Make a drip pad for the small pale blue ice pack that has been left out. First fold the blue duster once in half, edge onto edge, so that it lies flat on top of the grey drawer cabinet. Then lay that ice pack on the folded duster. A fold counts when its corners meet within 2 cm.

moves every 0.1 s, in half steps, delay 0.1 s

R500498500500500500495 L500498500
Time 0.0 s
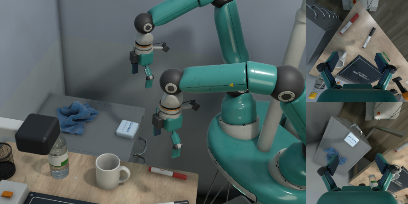C537 R500705556500600500550500413096e566624575 L520704466500600500550500413096e590635454

R492506500500502500500
R478518502500508500483
R460534505501516502500
R441548506499522502475
R429558505499524502500
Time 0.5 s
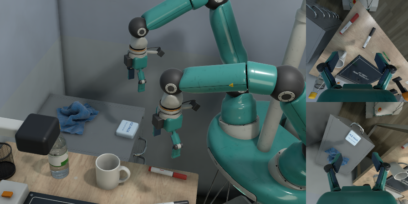C537 R494711556500600500542500409074e560626574 L520704466500600500550500413096e590635454

R423564505501526502486
R421566506501528504500
R419566506499528504479
R419566508499528504500
R419568508499528504479
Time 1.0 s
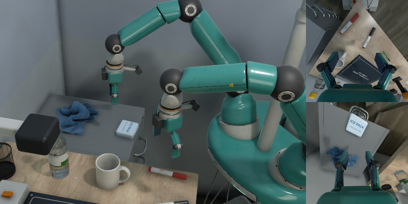C537 R472730558498600500518500402043e539638571 L520704466500600500550500413096e590635454

R419568506501528504500
R421566506501530504481
R423568505499528504500
R424572505499526504500 L502496501
R432574502501520504500
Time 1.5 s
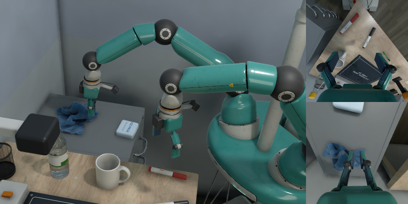C537 R450749560496600500491500400016e519659567 L520704466500600500550500413096e590635454

R442572500501512502500
R458560499501506502500
R473544499501504502500
R485524498
R494508500
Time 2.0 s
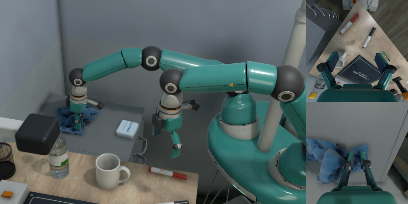C537 R438766560496600501482500402016e509684562 L520704466500600500550500413096e590635454

R498498501
hold
hold
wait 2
R502494499
hold
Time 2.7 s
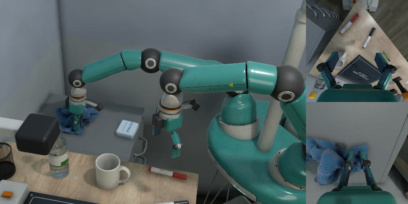C537 R437767559495600501482500402016e509687562 L520704466500600500550500413096e590635454

hold
R501496502
hold
R500498500
R502504499
R502508499
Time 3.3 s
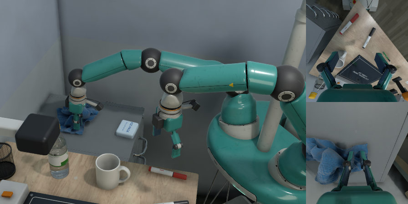C537 R437767559495600501482500402016e509686562 L520704466500600500550500413096e590635454

R501508502
R501508502
R502508501
R502508499
R500508500
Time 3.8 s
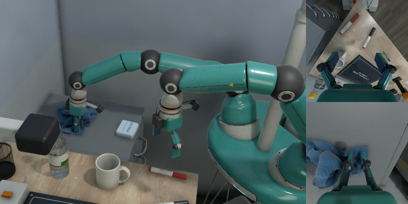C537 R437770559495600501482500402016e508688562 L520704466500600500550500413096e590635454

R500510500
R501510502
R502498501
hold
R500498500
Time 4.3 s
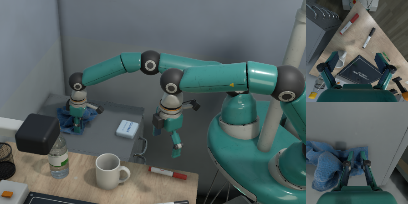C537 R437771560495600501482500402016e508689562 L520704466500600500550500413096e590635454

hold
R500498500
hold
hold
R500500500499500502500
R503502497499502502500
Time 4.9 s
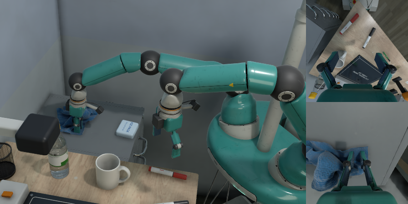C537 R437771559495600501482500402016e508689562 L520704466500600500550500413096e590635454

R518502489
R535502476
R547502466499502498500
R554502462
R555502460500502500500
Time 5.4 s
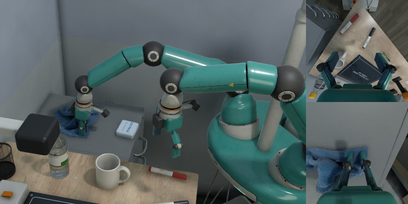C537 R445771554494600501480500402016e510680562 L520704466500600500550500413096e590635454

R555502460500502500500
R555502460
R552502465499502498500
R543502469
R531502479
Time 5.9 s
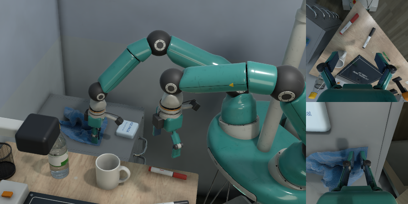C537 R458771544494600501478500402016e514667561 L520704466500600500550500413096e590635454

R516502489
hold
R502502499
hold
R502496499
R502478499
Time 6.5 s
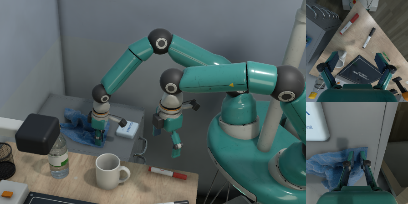C537 R461771541495600501478500402016e515665560 L520704466500600500550500413096e590635454

R500456508
R498434523499498496500
R497432547498496494500
R492452575498492494500
R492474596498492494500
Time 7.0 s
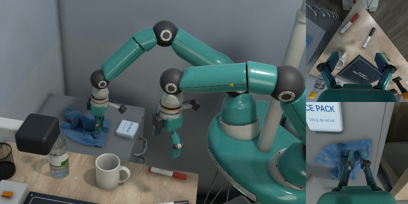C537 R461758549497600500481499402016e519659563 L520704466500600500550500413096e590635454

R489488603501492496500
R487496603502492499500
R486504604500492500500
R486514599500492500500
R485534581
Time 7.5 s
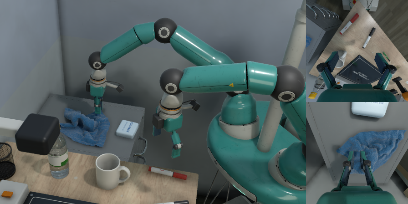C537 R457756577500600499488499401016e520662575 L520704466500600500550500413096e590635454

R486546560
R487544537
R491528521
R498512509
hold
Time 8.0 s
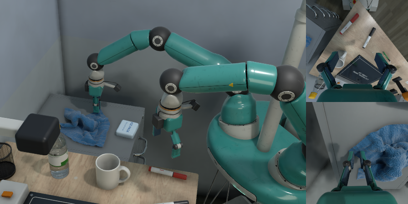C537 R454767589500600499489499401016e517673581 L520704466500600500550500413096e590635454

hold
hold
R501508496
R500518494
R503520495
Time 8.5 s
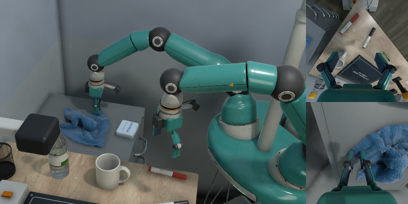C537 R454768589500600500490500401016e517674581 L520704466500600500550500413096e590635454

R503514497
R510508499500508500500
R519504501500518500500
R526504505500526500500
R531504506499530498500
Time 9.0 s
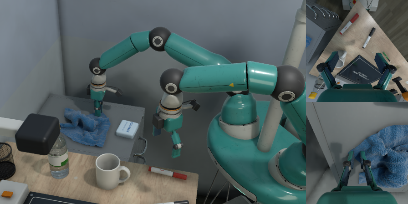C537 R456771588499600500481500402016e517674581 L520704466500600500550500413096e590635454

R533504507498530499500
R533504507498532499500
R531504506499532498500
R533504505499532498500
R533504505500532500500
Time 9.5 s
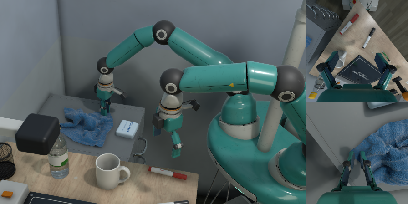C537 R464771590499600500453500412016e520668584 L520704466500600500550500413096e590635454

R533504505500532500500
R533504507499532498500
R533504507499532498500
R533504505498532499500
R533504505498532499500
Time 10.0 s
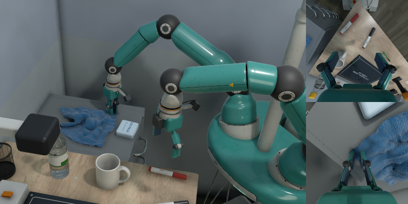C537 R471771591499600500431500427015e524663586 L520704466500600500550500413096e590635454

R528504505499526498500
R522504504499520498500
R513504503499512498500
R507504502
hold
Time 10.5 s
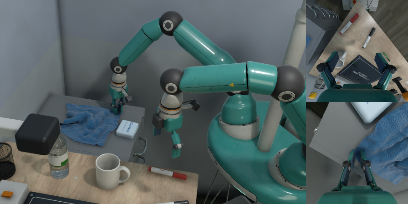C537 R477771592499600500417499444015e526660587 L520704466500600500550500413096e590635454

hold
R504488501
R502468499500500500497
R486446496500496500500
R471434487500490500496
R448444477502482501500
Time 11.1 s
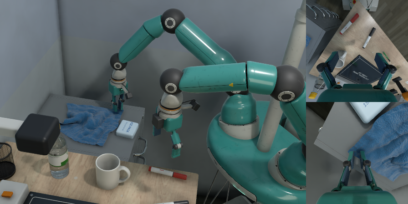C537 R476765592500600499418499443013e528657586 L520704466500600500550500413096e590635454

R427460469503476503500
R419480463507474509500
R419490463511474516497
R419496463511474518500
R417496465511474518500
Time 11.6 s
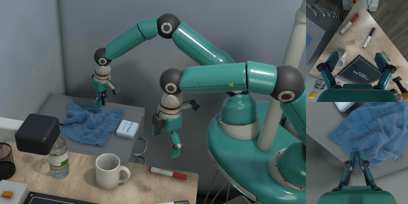C537 R457756583493600504432498426008e522660579 L520704466500600500550500413096e590635454

R417498465512474520500
R419496463510474520500
R419496463509476518500
R419496464511476518492
R421502464512474520500
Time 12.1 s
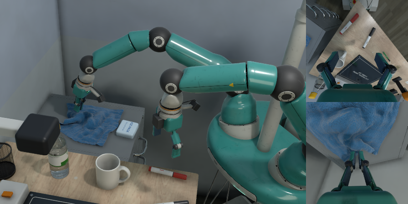C537 R434755573475596510453497412008e515670569 L520704466500600500550500413096e590635454

R424508467512474520500
R436524472510482520500
R448540479508488521500
R465542487505492517500
R481532493503496512500
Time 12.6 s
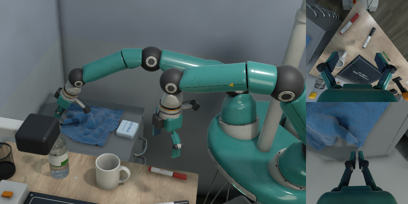C537 R415761565457589513471500404004e509686561 L520704466500600500550500413096e590635454

R491514498
R498502501
hold
hold
hold
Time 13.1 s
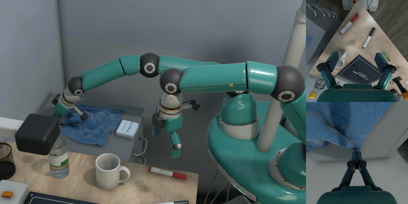C537 R412765564452587514473500404000e508690560 L520704466500600500550500413096e590635454

hold
R499510498501500502500
R498522499501500504500
R498524499
R497516497499498502500
R494506485499490504500
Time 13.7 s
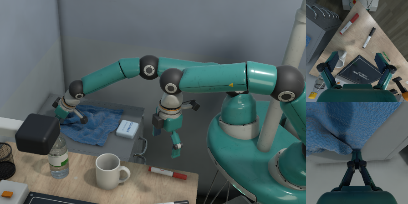C537 R412769563451586514473500404000e507693560 L520704466500600500550500413096e590635454

R492502471501482504500
R488502458502476506500
R486502452500472506500
R488502449500470506500
R488502449500470506500
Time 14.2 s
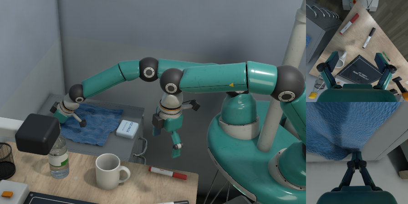C537 R409770555445583505490499401000e507694558 L520704466500600500550500413096e590635454

R489502455499474504500
R490502465501480504500
R497502480501488502500
hold
hold
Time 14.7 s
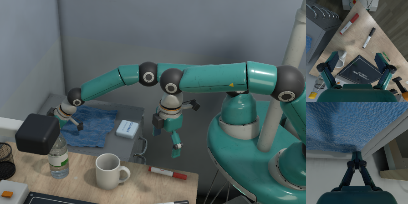C537 R406770545441581495509500400000e507697555 L520704466500600500550500413096e590635454

hold
R504484499
R506466498499500498510
R518446497500502494506
R534442497501508487509
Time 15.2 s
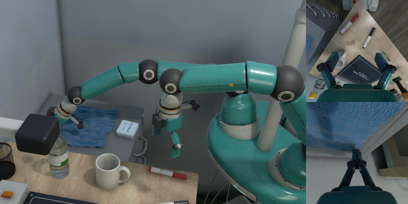C537 R406767545442581494510500401000e507694556 L520704466500600500550500413096e590635454

R553452497500512479500
R569472495500516471512
R581484492500516469500
R592492487500516469504
R600496484499514467500
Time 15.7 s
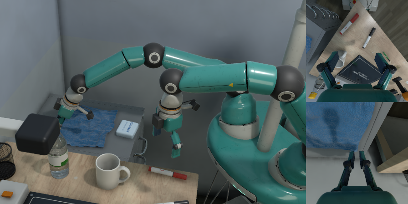C537 R421757543459591499499499400014e511676556 L520704466500600500550500413096e590635454

R606498485497514466505
R608500484497514466500
R606502485497514468503
R594514486496512472500
R578528489498508478500
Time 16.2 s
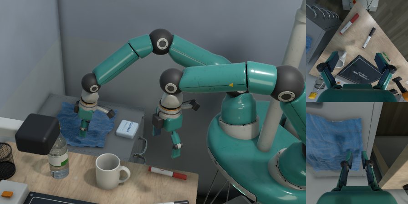C537 R449757539487599501485499401026e516663557 L520704466500600500550500413096e590635454

R554532491498504484500
R532528495
R516516500499500496500
hold
hold
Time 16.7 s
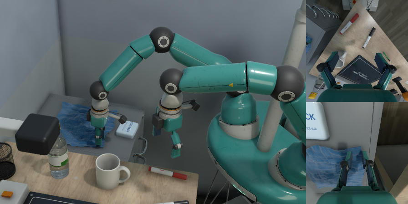C537 R462765537499600500481500402026e516662558 L520704466500600500550500413096e590635454

R500514500
R500528500
R500528500
R500520500
R502510501
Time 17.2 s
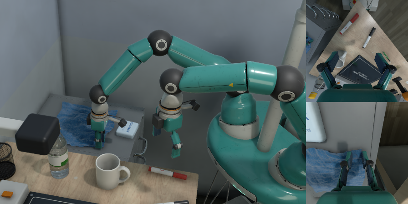C537 R462769537500600500481500402026e515666557 L520704466500600500550500413096e590635454

hold
hold
R502500499500500500490
R502500499500500500490
R502500499500500500490
hold
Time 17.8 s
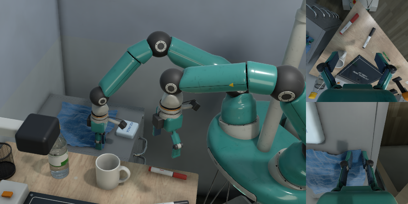C537 R462771537500600500481500402024e514666557 L520704466500600500550500413096e590635454

R502500499500500500490
R500500500498500501492
R500500500498500501492
R502500501500500500493
hold
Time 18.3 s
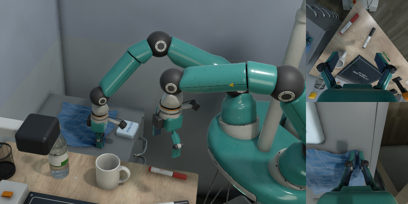C537 R462771537499600500481500402007e514667557 L520704466500600500550500413096e590635454

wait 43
R500496500
hold
R500496500
hold
hold
R500494500
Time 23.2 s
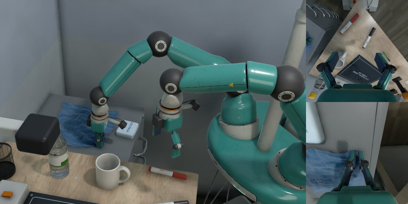C537 R462771537500600500481500402007e515666557 L520704466500600500550500413096e590635454

R500490500
R500486500
R502486501
hold
hold
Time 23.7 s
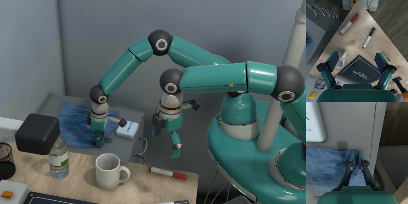C537 R462768537499600500481500402007e515665557 L520704466500600500550500413096e590635454

hold
R498480507
R496462514
R493448527
R494446537
R495448547
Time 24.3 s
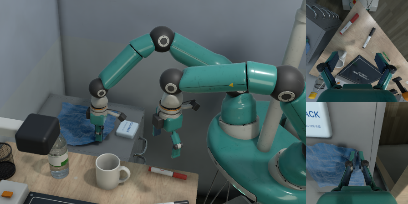C537 R461762540500600500481500402007e517661559 L520704466500600500550500413096e590635454

R496456553
R500464560
R503472563
R508478566
R511484568
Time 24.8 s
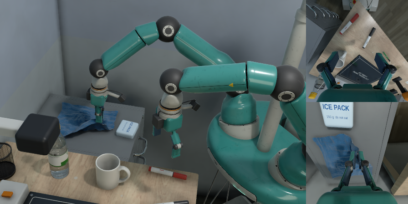C537 R461751555499600500481500402007e522656567 L520704466500600500550500413096e590635454

R513490567
R516496566
R520504565
R520508565
R522518562
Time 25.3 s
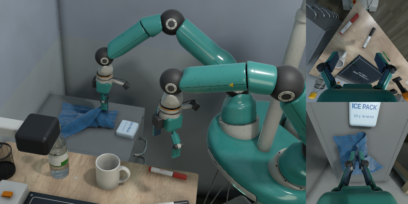C537 R464749572500600500481500402007e526653576 L520704466500600500550500413096e590635454

R524526558
R525532551
R523532544
R517526532
R512518520
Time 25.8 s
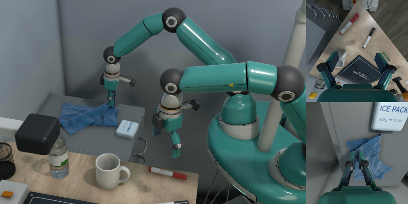C537 R471757589500600500481500402007e528655584 L520704466500600500550500413096e590635454

R507508509
hold
hold
R504506507
R507516510
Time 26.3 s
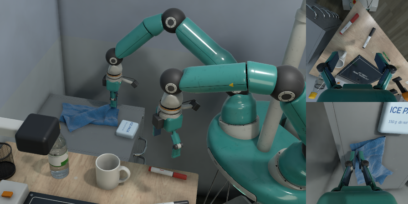C537 R472760591500600500481500402007e528656585 L520704466500600500550500413096e590635454

R510528512
R507532509
R505530505
R503522503500500500540
R502510501500500500540
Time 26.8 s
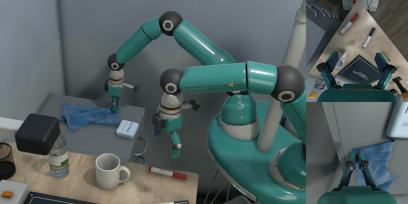C537 R474768594500600500481500402007e526660587 L520704466500600500550500413096e590635454

R502500501500500500540
R500496500500500500533
R500498500
hold
hold
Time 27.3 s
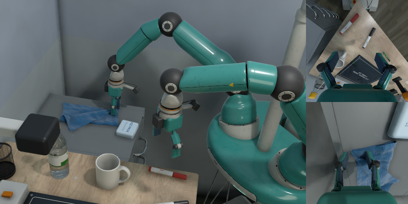C537 R474770594500600500481500402050e526661587 L520704466500600500550500413096e590635454

hold
R500478500
R498458499
R487446489500494500497
R473444478501486502493
R455460467499476502500
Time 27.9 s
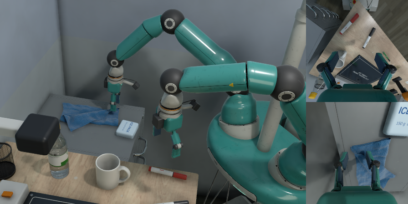C537 R473762593500600500483500401050e527657586 L520704466500600500550500413096e590635454

R444480457499468502495
R436494451501466502500
R434496450501466502495
R434496450499466504500
R435496452499466504495
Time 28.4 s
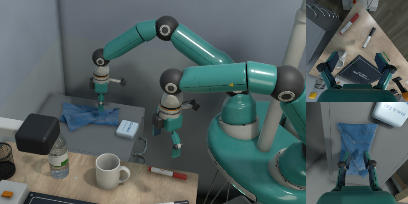C537 R459757582498600499508500400037e521663578 L520704466500600500550500413096e590635454

R436498451499466504500
R436500451499466504500
R439510455498468507500
R446520457495470512500
R457526464492476515500
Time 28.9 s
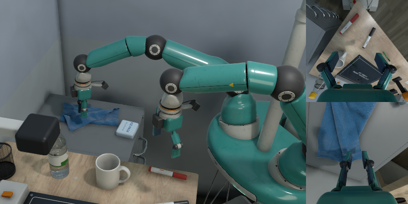C537 R440758568495600497543500410028e511678568 L520704466500600500550500413096e590635454

R468528476492484517497
R479522485493490512500
R487514491494494508500
R493504496
hold
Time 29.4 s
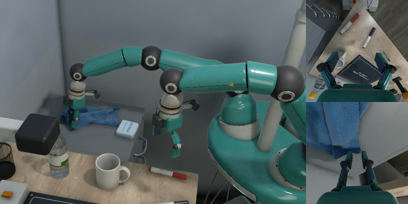C537 R431765561485598489556500417025e509687566 L520704466500600500550500413096e590635454

R502496499501500502500
hold
hold
hold
R500510500
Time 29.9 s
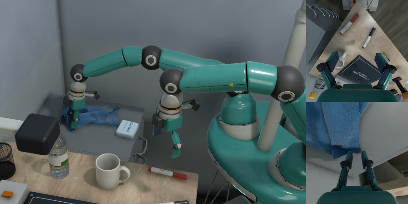C537 R431765561484598489556500417025e509686566 L520704466500600500550500413096e590635454

R502522499
R502524501
R502518501
hold
R500500500
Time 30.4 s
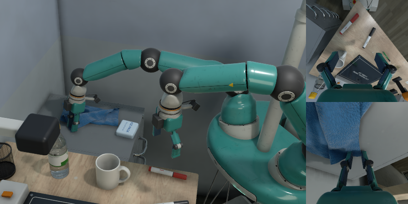C537 R431770561484598489556500417025e509689566 L520704466500600500550500413096e590635454

hold
R502498499500500500490
R502500499500500500490
R500500500500500500490
hold
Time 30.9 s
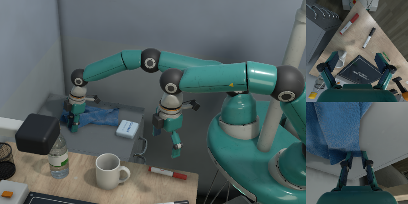C537 R431770561484598489556500417025e509689566 L520704466500600500550500413096e590635454

R502498499499500498490
R502498499499500498492
R502500499498500501492
R502498501498500501493
R501498502500500500500
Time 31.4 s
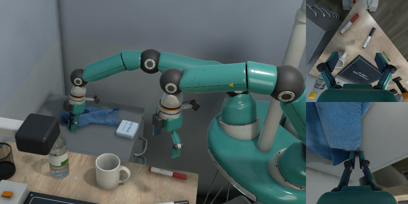C537 R431770560484598489556500417006e509689566 L520704466500600500550500413096e590635454

R500498500500500500495
hold
hold
R501498502
hold
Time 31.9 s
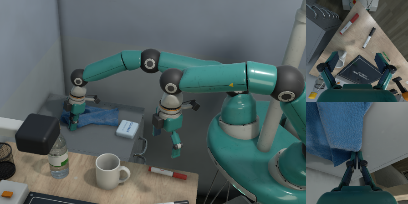C537 R431770560484598489556500417002e509689566 L520704466500600500550500413096e590635454

hold
hold
R500480506
R497462513501502502500
R494448524499510502500
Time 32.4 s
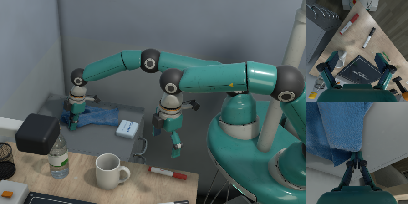C537 R431769561484598489556500417002e509689566 L520704466500600500550500413096e590635454

R489446536497518505500
R484452548496524509500
R482460555495530512500
R483468557495532512500
R483478557495532512500
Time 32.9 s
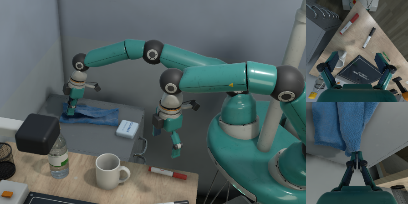C537 R428757572476596490540500408002e511682572 L520704466500600500550500413096e590635454

R483488557497532511500
R486496560499534511500
R485504558499534511500
R485510558499534511500
R484518554499530513500
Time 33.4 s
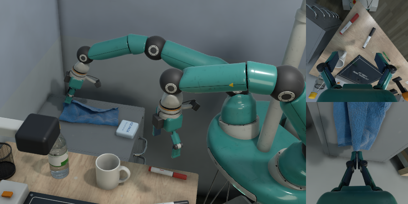C537 R423755588464593496509500400002e513682578 L520704466500600500550500413096e590635454

R484524548502526516500
R487520537502520514500
R492514523500514508500
R495506512
R499500502501502502500
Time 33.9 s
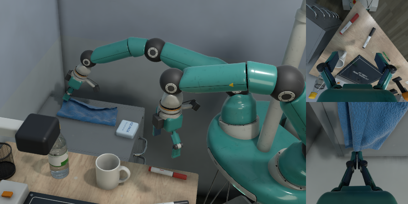C537 R419760599454589506487500401002e513686581 L520704466500600500550500413096e590635454

hold
hold
hold
hold
hold
R496502516501504504500
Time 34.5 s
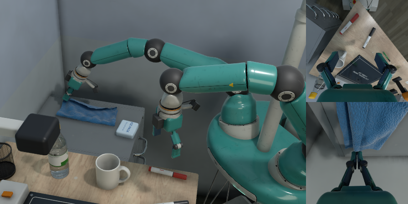C537 R419761599453588506486500401002e513686581 L520704466500600500550500413096e590635454

R492510531502506506500
R491520536500508508500
R492528531501510510500
R493526521503510510500
R496518509502506506500
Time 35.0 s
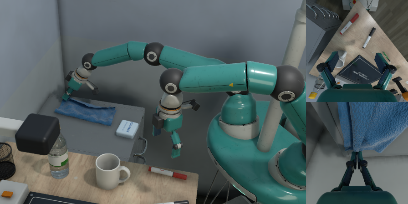C537 R417765606449585510481499402002e513692583 L520704466500600500550500413096e590635454

R499508504
hold
hold
hold
hold
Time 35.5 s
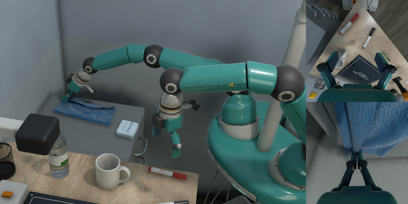C537 R417768607447584511478500402002e513694583 L520704466500600500550500413096e590635454

hold
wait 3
R503482495499500498500
R504464486498500494500
R505450482498502492500
R507446479498502492500
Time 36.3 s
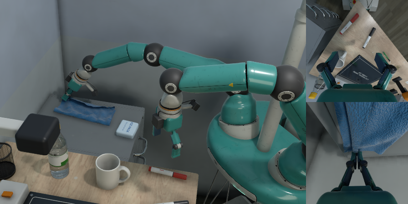C537 R417765606448585511478500402002e513691583 L520704466500600500550500413096e590635454

R509446479500500492500
R509448481500500492500
R508458483498500494500
R506470490499500496500
R503484495
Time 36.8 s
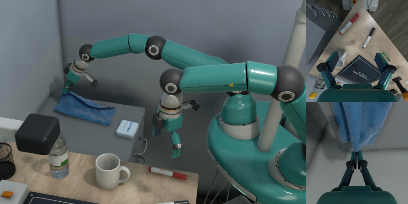C537 R419752601454588510478500403002e514682580 L520704466500600500550500413096e590635454

R499492498499500498500
hold
hold
hold
hold
R506490507
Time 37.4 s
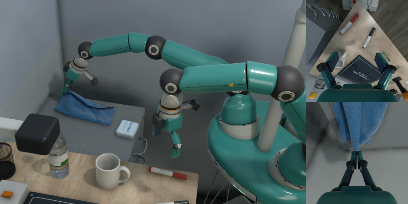C537 R419750600456589510478500402002e513682579 L520704466500600500550500413096e590635454

R508486514500502500500
R503502520499504502500
R498528523500504506500
R495540526502504508500
R495538526502504508500
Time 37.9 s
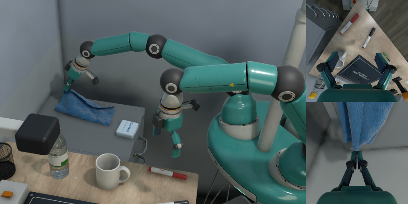C537 R420750603455589510476499403002e514682581 L520704466500600500550500413096e590635454

R498538523502504508500
R498540523502504506500
R498540521502504506500
R498536521502504506500
R500528516501504504500
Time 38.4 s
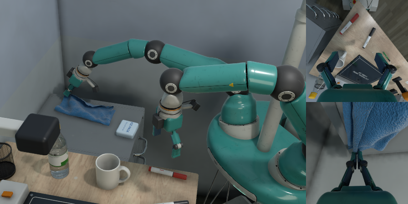C537 R418763610449585514473499404002e514690584 L520704466500600500550500413096e590635454

R501518512501502504500
R500508506
hold
hold
hold
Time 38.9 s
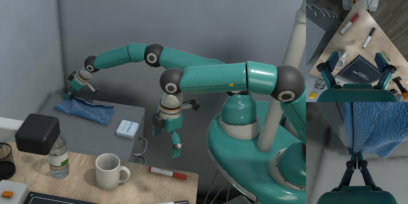C537 R418768613447584515471499404002e514694585 L520704466500600500550500413096e590635454

R502498499500500500540
R502498499500500500540
R500496500500500500540
R500496500500500500535
hold
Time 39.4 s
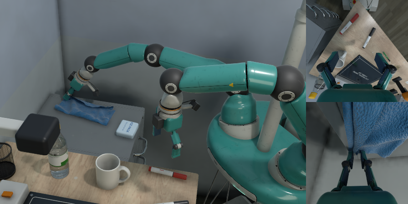C537 R418768613447584515471500404026e513694585 L520704466500600500550500413096e590635454

hold
hold
hold
hold
hold
R507488509502504506500
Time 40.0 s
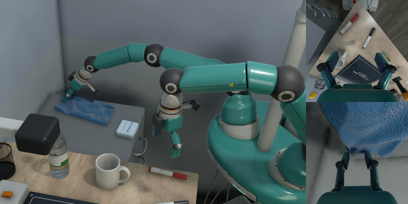C537 R418768613447584515471500404044e513694585 L520704466500600500550500413096e590635454

R511480516503506510500
R515484523502504508500
R514496527
R507504525500502500500
R502508516
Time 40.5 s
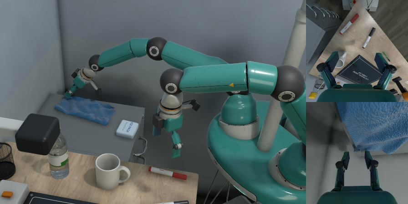C537 R421766617444581518469500405044e516688588 L520704466500600500550500413096e590635454

R499508513
R499506511
R499506511
R498506509
R498506509
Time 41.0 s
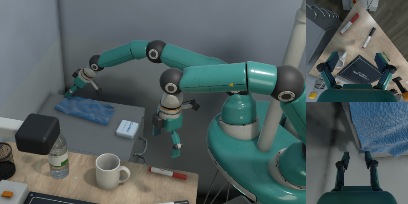C537 R421769621444581518468499405044e515692589 L520704466500600500550500413096e590635454

R500508506
hold
R501504502
hold
hold
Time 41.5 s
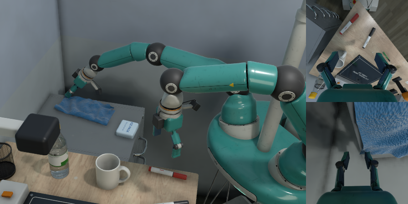C537 R420770622444581518468499405044e515695589 L520704466500600500550500413096e590635454

R501490502
R501478502
R499472502
R501476502
R501486502
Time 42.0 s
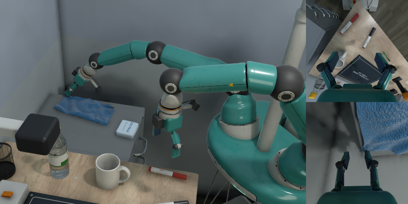C537 R420767623444581519468500405044e516693589 L520704466500600500550500413096e590635454

hold
R500496500
hold
R502498499
R511500495
R522502490
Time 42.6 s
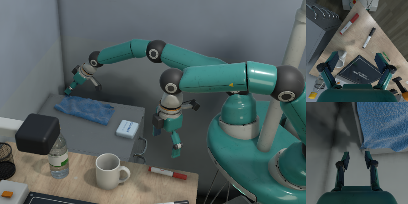C537 R420765623444581519468500405044e516692589 L520704466500600500550500413096e590635454

R524506491
R521510492
R510512497
R499508502
R495506505
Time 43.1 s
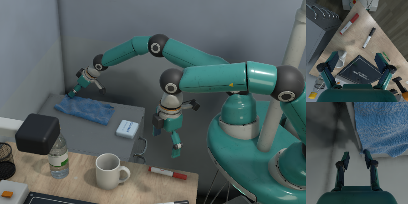C537 R425768621444581519468500405044e517686590 L520704466500600500550500413096e590635454

R493504506
R491502507
R492502508
R494502508
R497506505
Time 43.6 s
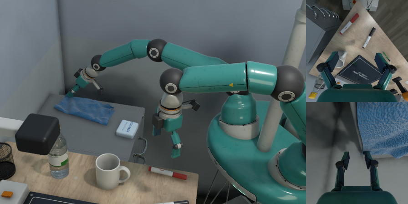C537 R422770623444581519468499405044e516691590 L520704466500600500550500413096e590635454

hold
hold
hold
R497488505
R496474507
R496470507
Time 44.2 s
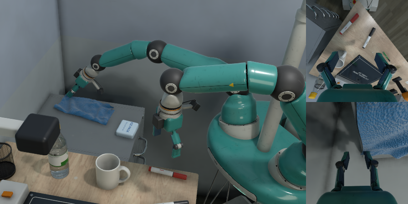C537 R422769623444581518468499405044e516693590 L520704466500600500550500413096e590635454

R497474505
hold
R499494502
hold
hold
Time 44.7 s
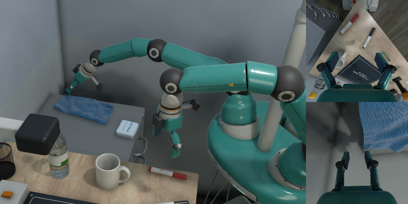C537 R421765624444581519468500405044e516691590 L520704466500600500550500413096e590635454

hold
hold
R507486488499500496500
R515476473497500490500
R526474453495500483500
R533482439491500476500
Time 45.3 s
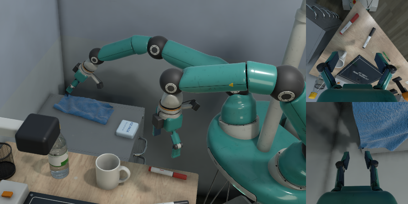C537 R423762620448584517468500405044e516687589 L520704466500600500550500413096e590635454

R537492431489500470500
R540502427489500468500
R538510429489500470500
R535516440490500474500
R526526459493500481500
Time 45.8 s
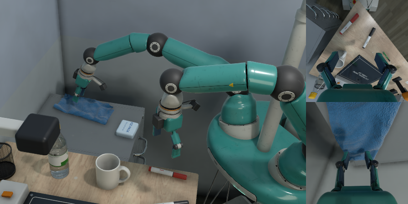C537 R433762601473596509468500405044e515681583 L520704466500600500550500413096e590635454

R514528475497500488500
R506516490498500494500
hold
R501498502
hold
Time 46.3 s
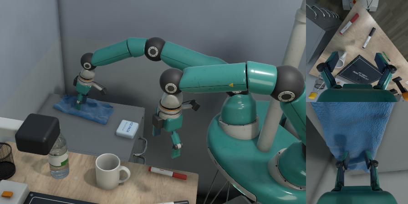C537 R435767597480598507468500405044e513684580 L520704466500600500550500413096e590635454

hold
R500506500
R502514499
R502516501
R502514499
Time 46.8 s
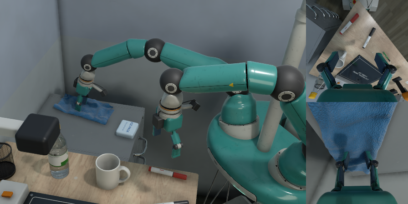C537 R435769597480598507468500405044e513686580 L520704466500600500550500413096e590635454

R509506487500496500500
R522502473500492500500
R528502465500490500500
R531502462500490500500
R529502463500490500500
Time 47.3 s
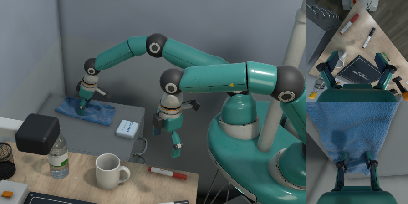C537 R440770591479598506473500404044e514680580 L520704466500600500550500413096e590635454

R524502468499492498500
R514502482
hold
R503502497498498501500
hold
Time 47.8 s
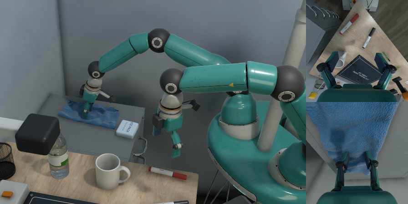C537 R443770586479598505477500403044e516674579 L520704466500600500550500413096e590635454

hold
R500488500
R499472502500500500496
R485456514501502504500
R472452525503502510487
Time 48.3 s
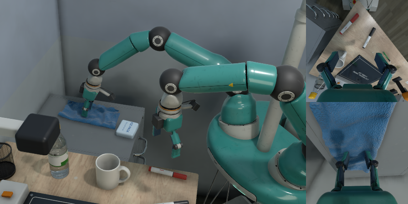C537 R443767587478598504478500403044e516672579 L520704466500600500550500413096e590635454

R451464541505502517500
R436480553506504523487
R433494556505504526500
R438500553505502524500
R454510542504502515500
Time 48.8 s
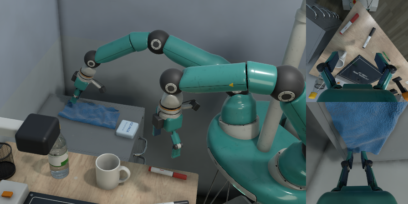C537 R428761599461592509475499403022e516677581 L520704466500600500550500413096e590635454

R468520528503502510500
R482520516
R490512509
hold
hold
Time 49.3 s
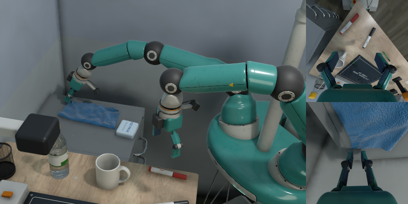C537 R421765605456589511474499403022e513690582 L520704466500600500550500413096e590635454

hold
R504508501
R507518502
R507518504
R505512503
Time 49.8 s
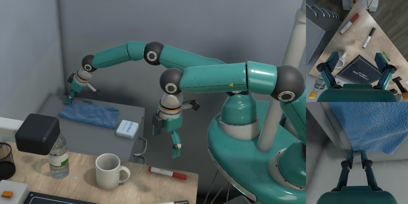C537 R422768605456589511474500403022e513690582 L520704466500600500550500413096e590635454

R504506501
hold
hold
R500496500500500500490
R500496500500500500490
R500498500500500500490
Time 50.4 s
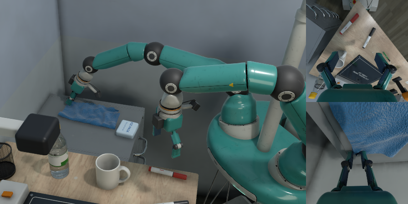C537 R422769605456589511474500403021e513691583 L520704466500600500550500413096e590635454

R500498500501500502491
R502498499501500502494
R502496499500500500500
R500496500500500500495
R500498500
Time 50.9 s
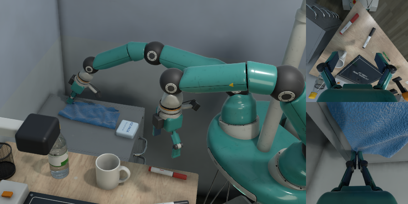C537 R422769605456589512474500403002e513690583 L520704466500600500550500413096e590635454

hold
hold
hold
hold
R502482493
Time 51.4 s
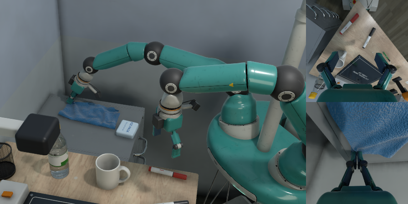C537 R422769605456589512474500403002e513690583 L520704466500600500550500413096e590635454

R503466482
R506454476
R509452473
R508452471
R510452470
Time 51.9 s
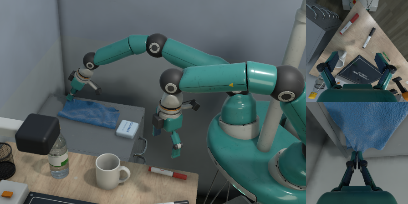C537 R424760599455589512474500403002e514681581 L520704466500600500550500413096e590635454

R512452470499500498500
R514454467
R514456467
R514458467
R512466476
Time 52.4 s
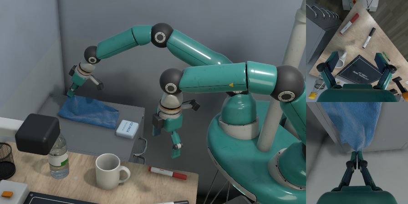C537 R426749591456589512474500403002e518668578 L520704466500600500550500413096e590635454

R508476483
R504488493
hold
hold
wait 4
R498498515
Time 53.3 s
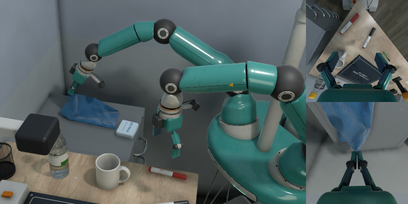C537 R428744587456589512474500403002e520663577 L520704466500600500550500413096e590635454

R497502532
R495508541
R494514539
R494520537
R491526536
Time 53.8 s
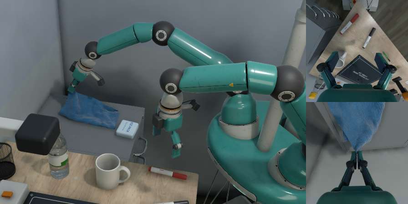C537 R427746595456589511474500403002e519667580 L520704466500600500550500413096e590635454

R493530533
R492530531
R491532527
R492534525
R493536521
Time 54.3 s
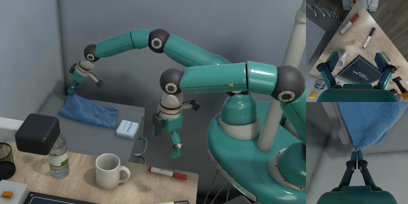C537 R424755604456589511474500403002e516678583 L520704466500600500550500413096e590635454

R495538518
R494538516
R496536514
R496530509
R498520507
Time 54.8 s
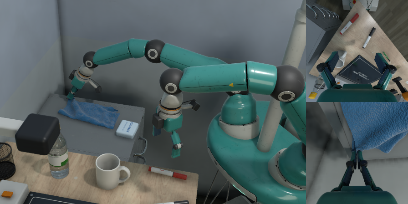C537 R423766608456589511474500403002e514690584 L520704466500600500550500413096e590635454

R501508504
hold
hold
hold
R500496500500500500532
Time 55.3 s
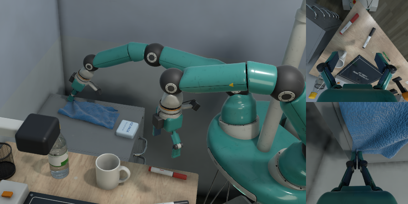C537 R422769609456589512474500403002e513693584 L520704466500600500550500413096e590635454

hold
hold
hold
hold
hold
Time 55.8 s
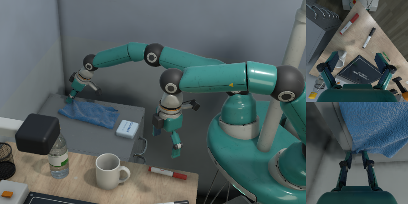C537 R422769609456589512474500403034e513693584 L520704466500600500550500413096e590635454

R501496502
R499488504501500502500
R498480507
R498480509501500502500
R498486507501500502500
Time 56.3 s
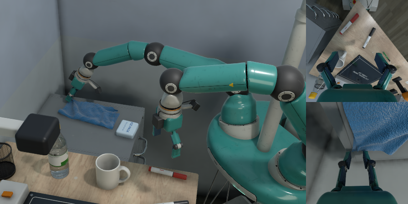C537 R422766610455589512474500403034e513692584 L520704466500600500550500413096e590635454

R499492504
hold
hold
hold
R497502505493508504492
R493508510488518508500
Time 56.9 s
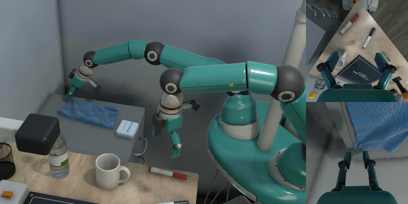C537 R422765611455588512474500403034e514692585 L520704466500600500550500413096e590635454

R493514512
R496516509499504502500
R500514506
R499510504
hold
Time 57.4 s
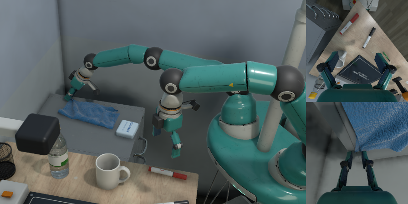C537 R420770614452587511466494406026e513698585 L520704466500600500550500413096e590635454

R501502502
hold
hold
R500502500500500500474
hold
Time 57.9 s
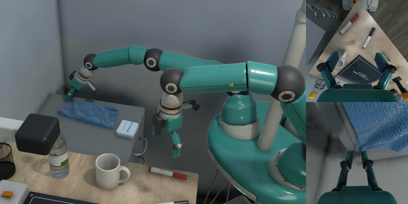C537 R420770614452587511466494406026e513699585 L520704466500600500550500413096e590635454

hold
hold
hold
hold
hold
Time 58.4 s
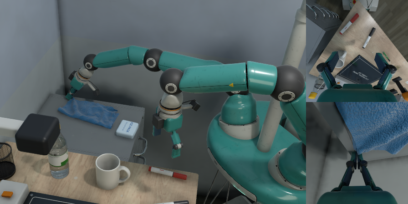C537 R420770614452587512466494406001e513699585 L520704466500600500550500413096e590635454

hold
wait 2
R502496499
R502492499500500500529
R500490500
hold
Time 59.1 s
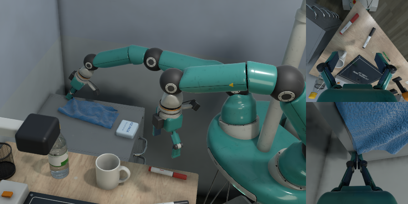C537 R420770614452587511466494406001e513698585 L520704466500600500550500413096e590635454

hold
hold
hold
R501496502
R501484502504500501500
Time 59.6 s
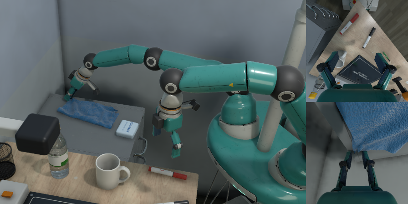C537 R420769614452587511466494406030e513698585 L520704466500600500550500413096e590635454

R499474504509500502500
R499472504509500502500
R499478502507500502500
R498488501504500501500
R500494500
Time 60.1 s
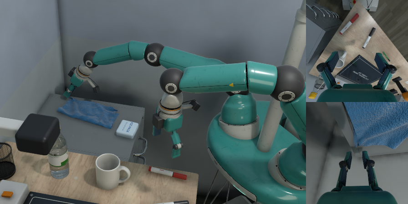C537 R419764614451586517466499406030e514693585 L520704466500600500550500413096e590635454

hold
hold
R515488494499496496500
R530480487497490490500
R546472479496484487500
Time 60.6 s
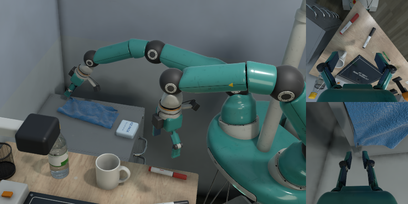C537 R421763613453587516468500405030e514690585 L520704466500600500550500413096e590635454

R561476473497478482500
R569482470498474480500
R570492470500472477500
R573498471500470477500
R573500471500470477500
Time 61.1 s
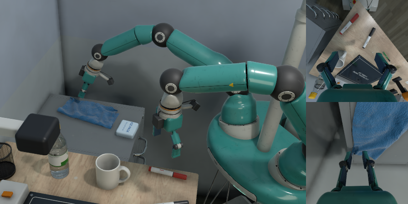C537 R438759606466594506491503400030e520672587 L520704466500600500550500413096e590635454

R573500471500470477500
R573500471502470479500
R571500472502472479500
R571500472500472477500
R572502474500472477500
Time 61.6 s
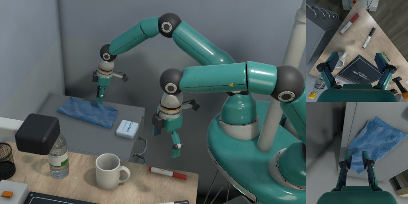C537 R458759598485599500519503402030e525662587 L520704466500600500550500413096e590635454

R568506475500472479500
R556518478502478485500
R545528483502486491500
R530526489501494496500
R517516493499498498500
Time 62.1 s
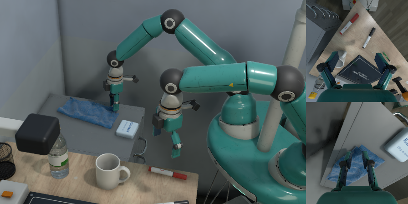C537 R474764592499600500539500408030e527657586 L520704466500600500550500413096e590635454

R508508498
hold
hold
hold
R502510499500496500500
R501520498500492500500
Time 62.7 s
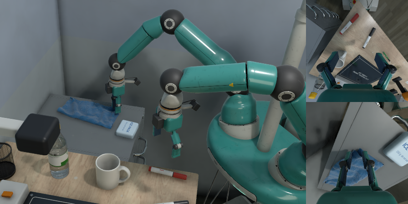C537 R475766591499600500539500408030e527658586 L520704466500600500550500413096e590635454

R502522499500492500500
R502514499
R502506499500498500500
hold
hold
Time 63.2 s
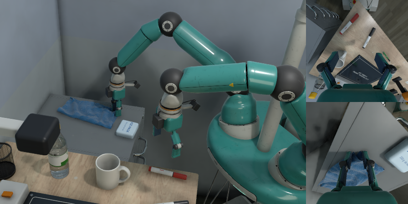C537 R475771591499600500544500410030e525661587 L520704466500600500550500413096e590635454

R502502499500500500490
R502502499500500500490
R502502499500500500490
hold
R502502499499500498490
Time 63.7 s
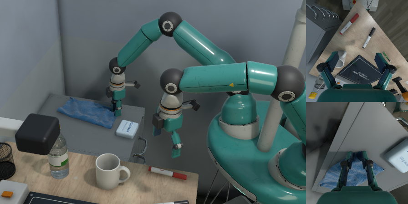C537 R475771591499600500544500410021e526660587 L520704466500600500550500413096e590635454

R501502502499500498490
R501502502500500500492
R502502499500500500495
R502500499
hold
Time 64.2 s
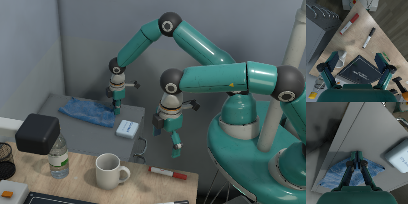C537 R475771591500600500544500410003e525661587 L520704466500600500550500413096e590635454

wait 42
R502496499
R502492499500500500527
hold
hold
hold
hold
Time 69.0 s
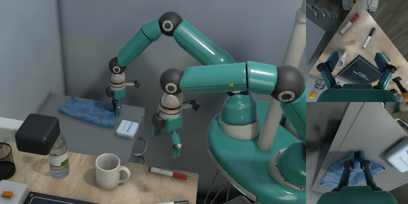C537 R475770591500600500544500410020e526660586 L520704466500600500550500413096e590635454

hold
R501494502500500500505
R500484500500504500500
R504472499500508500507
R509466493500514500500
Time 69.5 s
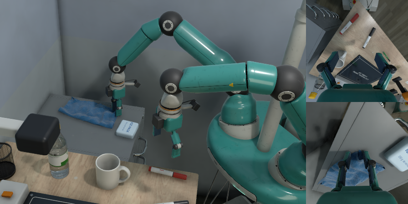C537 R475769591500600500543500410035e526659586 L520704466500600500550500413096e590635454

R510466491500518500504
R510476491500516500500
R509484493500512500500
hold
R502496499500502500500
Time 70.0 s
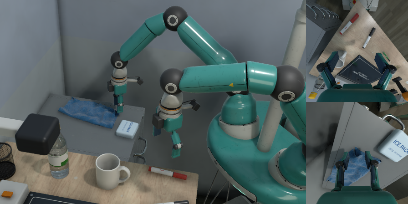C537 R478762589499600500531500405044e530654585 L520704466500600500550500413096e590635454

hold
hold
R493500504500510500485
R485500506500522500466
R481502505500528500500
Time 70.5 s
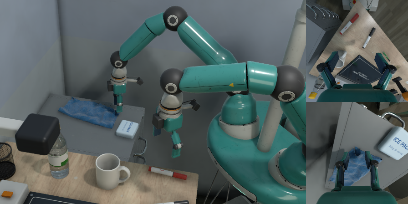C537 R477762589500600500524500403044e529654585 L520704466500600500550500413096e590635454

R479502506500530500460
R480510503498526501464
R483518499498518501500
R487526491500508500500
R491528484
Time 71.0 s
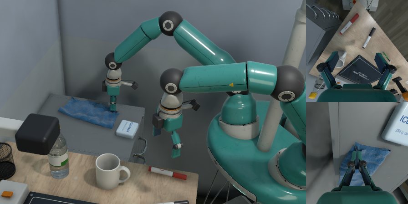C537 R471766590500600499502499400000e526659585 L520704466500600500550500413096e590635454

R498524486
R500514492
hold
R500500500
hold
hold
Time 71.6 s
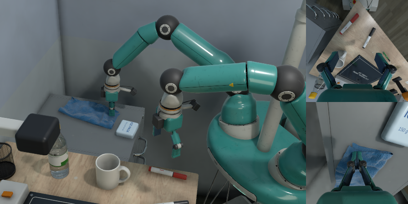C537 R470771587500600500503500400000e523663584 L520704466500600500550500413096e590635454

hold
R502482499500502500510
R505466496500502500536
R516458489
R525458485500500500540
R521466488500500500534
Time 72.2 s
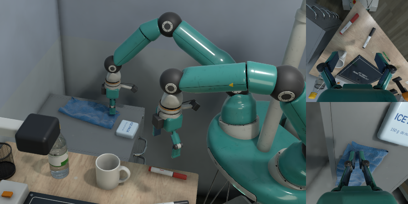C537 R471766586500600500502500400010e525658583 L520704466500600500550500413096e590635454

R514478492
R507488496
hold
hold
hold
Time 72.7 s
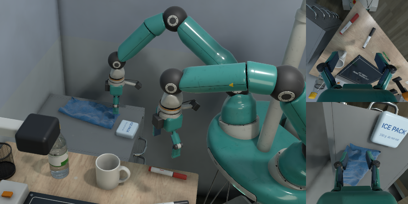C537 R475760584500600500502500400050e529653583 L520704466500600500550500413096e590635454

hold
R507498488500504500508
R515498473500512500524
R524500458500520500500
R531500448500526500540
R535500438500530500536
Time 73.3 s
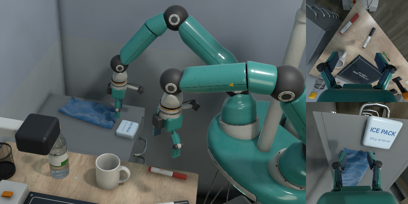C537 R479761577500600500490500400063e529651581 L520704466500600500550500413096e590635454

R536502436500530500527
R532510443500522500500
R525516456498510501500
R519516470498504501500
R511512480
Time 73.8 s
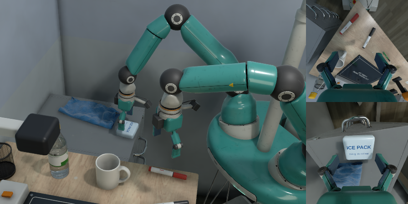C537 R487764562499600500472500404096e530648575 L520704466500600500550500413096e590635454

hold
hold
hold
hold
R502512501
R504528501
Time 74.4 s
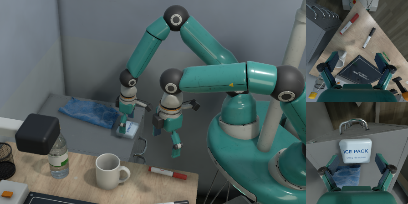C537 R488765560499600500471500404096e529649574 L520704466500600500550500413096e590635454

R502534501
R501530502
R500516500
hold
R502496499500500500500
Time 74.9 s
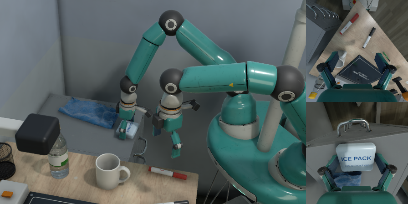C537 R488773560499600500471500404096e525654575 L520704466500600500550500413096e590635454

R501496502500500500486
hold
hold
hold
hold
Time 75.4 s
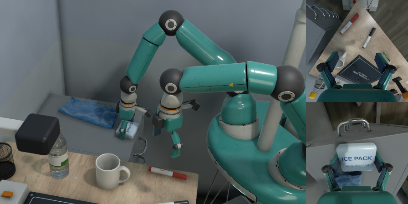C537 R488773561500600500471500404086e525654575 L520704466500600500550500413096e590635454

hold
R502498499500500500494
hold
hold
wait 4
R500480500
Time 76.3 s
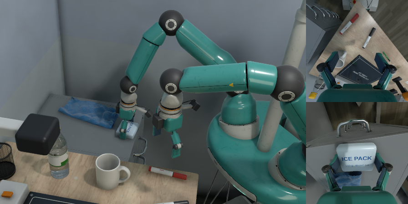C537 R488773561500600500471500404086e525654574 L520704466500600500550500413096e590635454

R497460503
R478444517500502500500
R455440533500504500500
R434460548500504500500
R421484558500504500500
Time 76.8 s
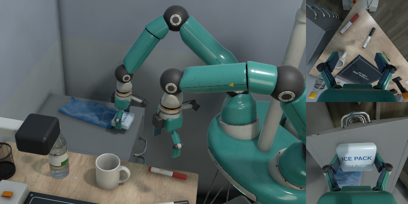C537 R481761565500600500470500405086e529649575 L520704466500600500550500413096e590635454

R413494562500506500500
R413494562
R413494562501504502500
R413496562501506502500
R420510556501506502500
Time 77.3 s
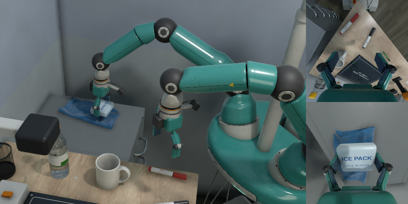C537 R458761582501600499465499406086e521663579 L520704466500600500550500413096e590635454

R432524548
R459534530502502501500
R483538513
R495530504
R498518501
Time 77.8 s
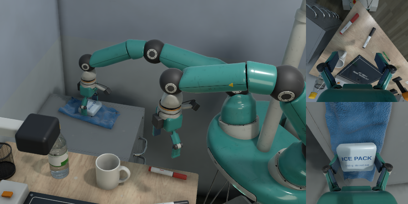C537 R446770591501600500463500407086e512686579 L520704466500600500550500413096e590635454

R500506500
hold
hold
hold
R500496500
R500498500500500500510
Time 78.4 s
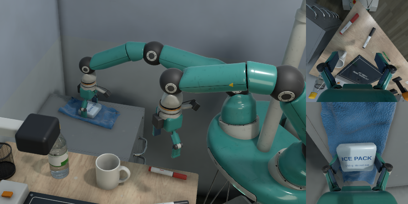C537 R446772591500600500463500407086e512688579 L520704466500600500550500413096e590635454

hold
hold
hold
hold
hold
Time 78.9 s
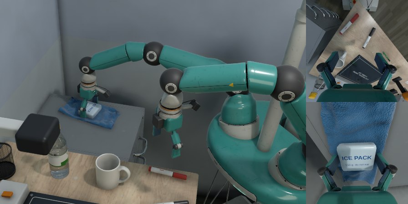C537 R445772591500600500463500407096e512688579 L520704466500600500550500413096e590635454

R502490501
R502476501
R502456499
R504438499
R515428496
R538428487
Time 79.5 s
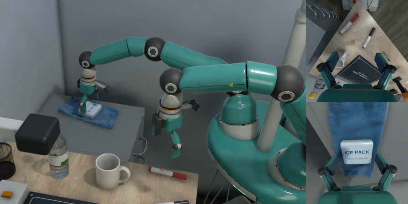C537 R446763591500600500463500407096e513682579 L520704466500600500550500413096e590635454

R561438479
R575452473
R583464470
R585468470
R581470471
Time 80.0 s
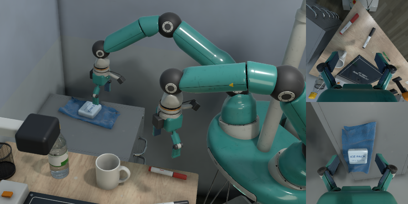C537 R462749585499600500463500407096e526656580 L520704466500600500550500413096e590635454

R573472473
R561478479
R544484486
R526488490
R512494497
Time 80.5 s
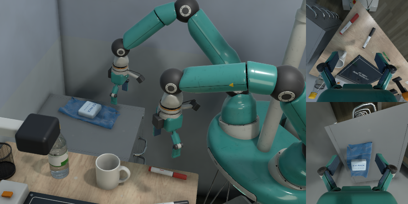C537 R480742578500600500463500407096e538641580 L520704466500600500550500413096e590635454

hold
hold
hold
hold
hold
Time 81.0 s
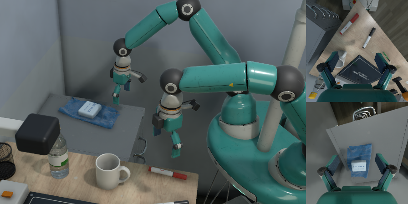C537 R481742578500600500463500407096e539641579 L520704466500600500550500413096e590635454

hold
hold
hold
hold
hold
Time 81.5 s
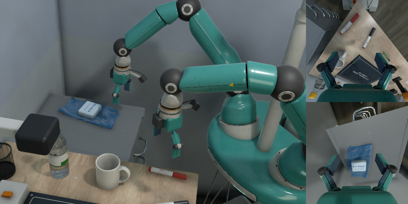C537 R481742578500600500463500407096e539641579 L520704466500600500550500413096e590635454

done
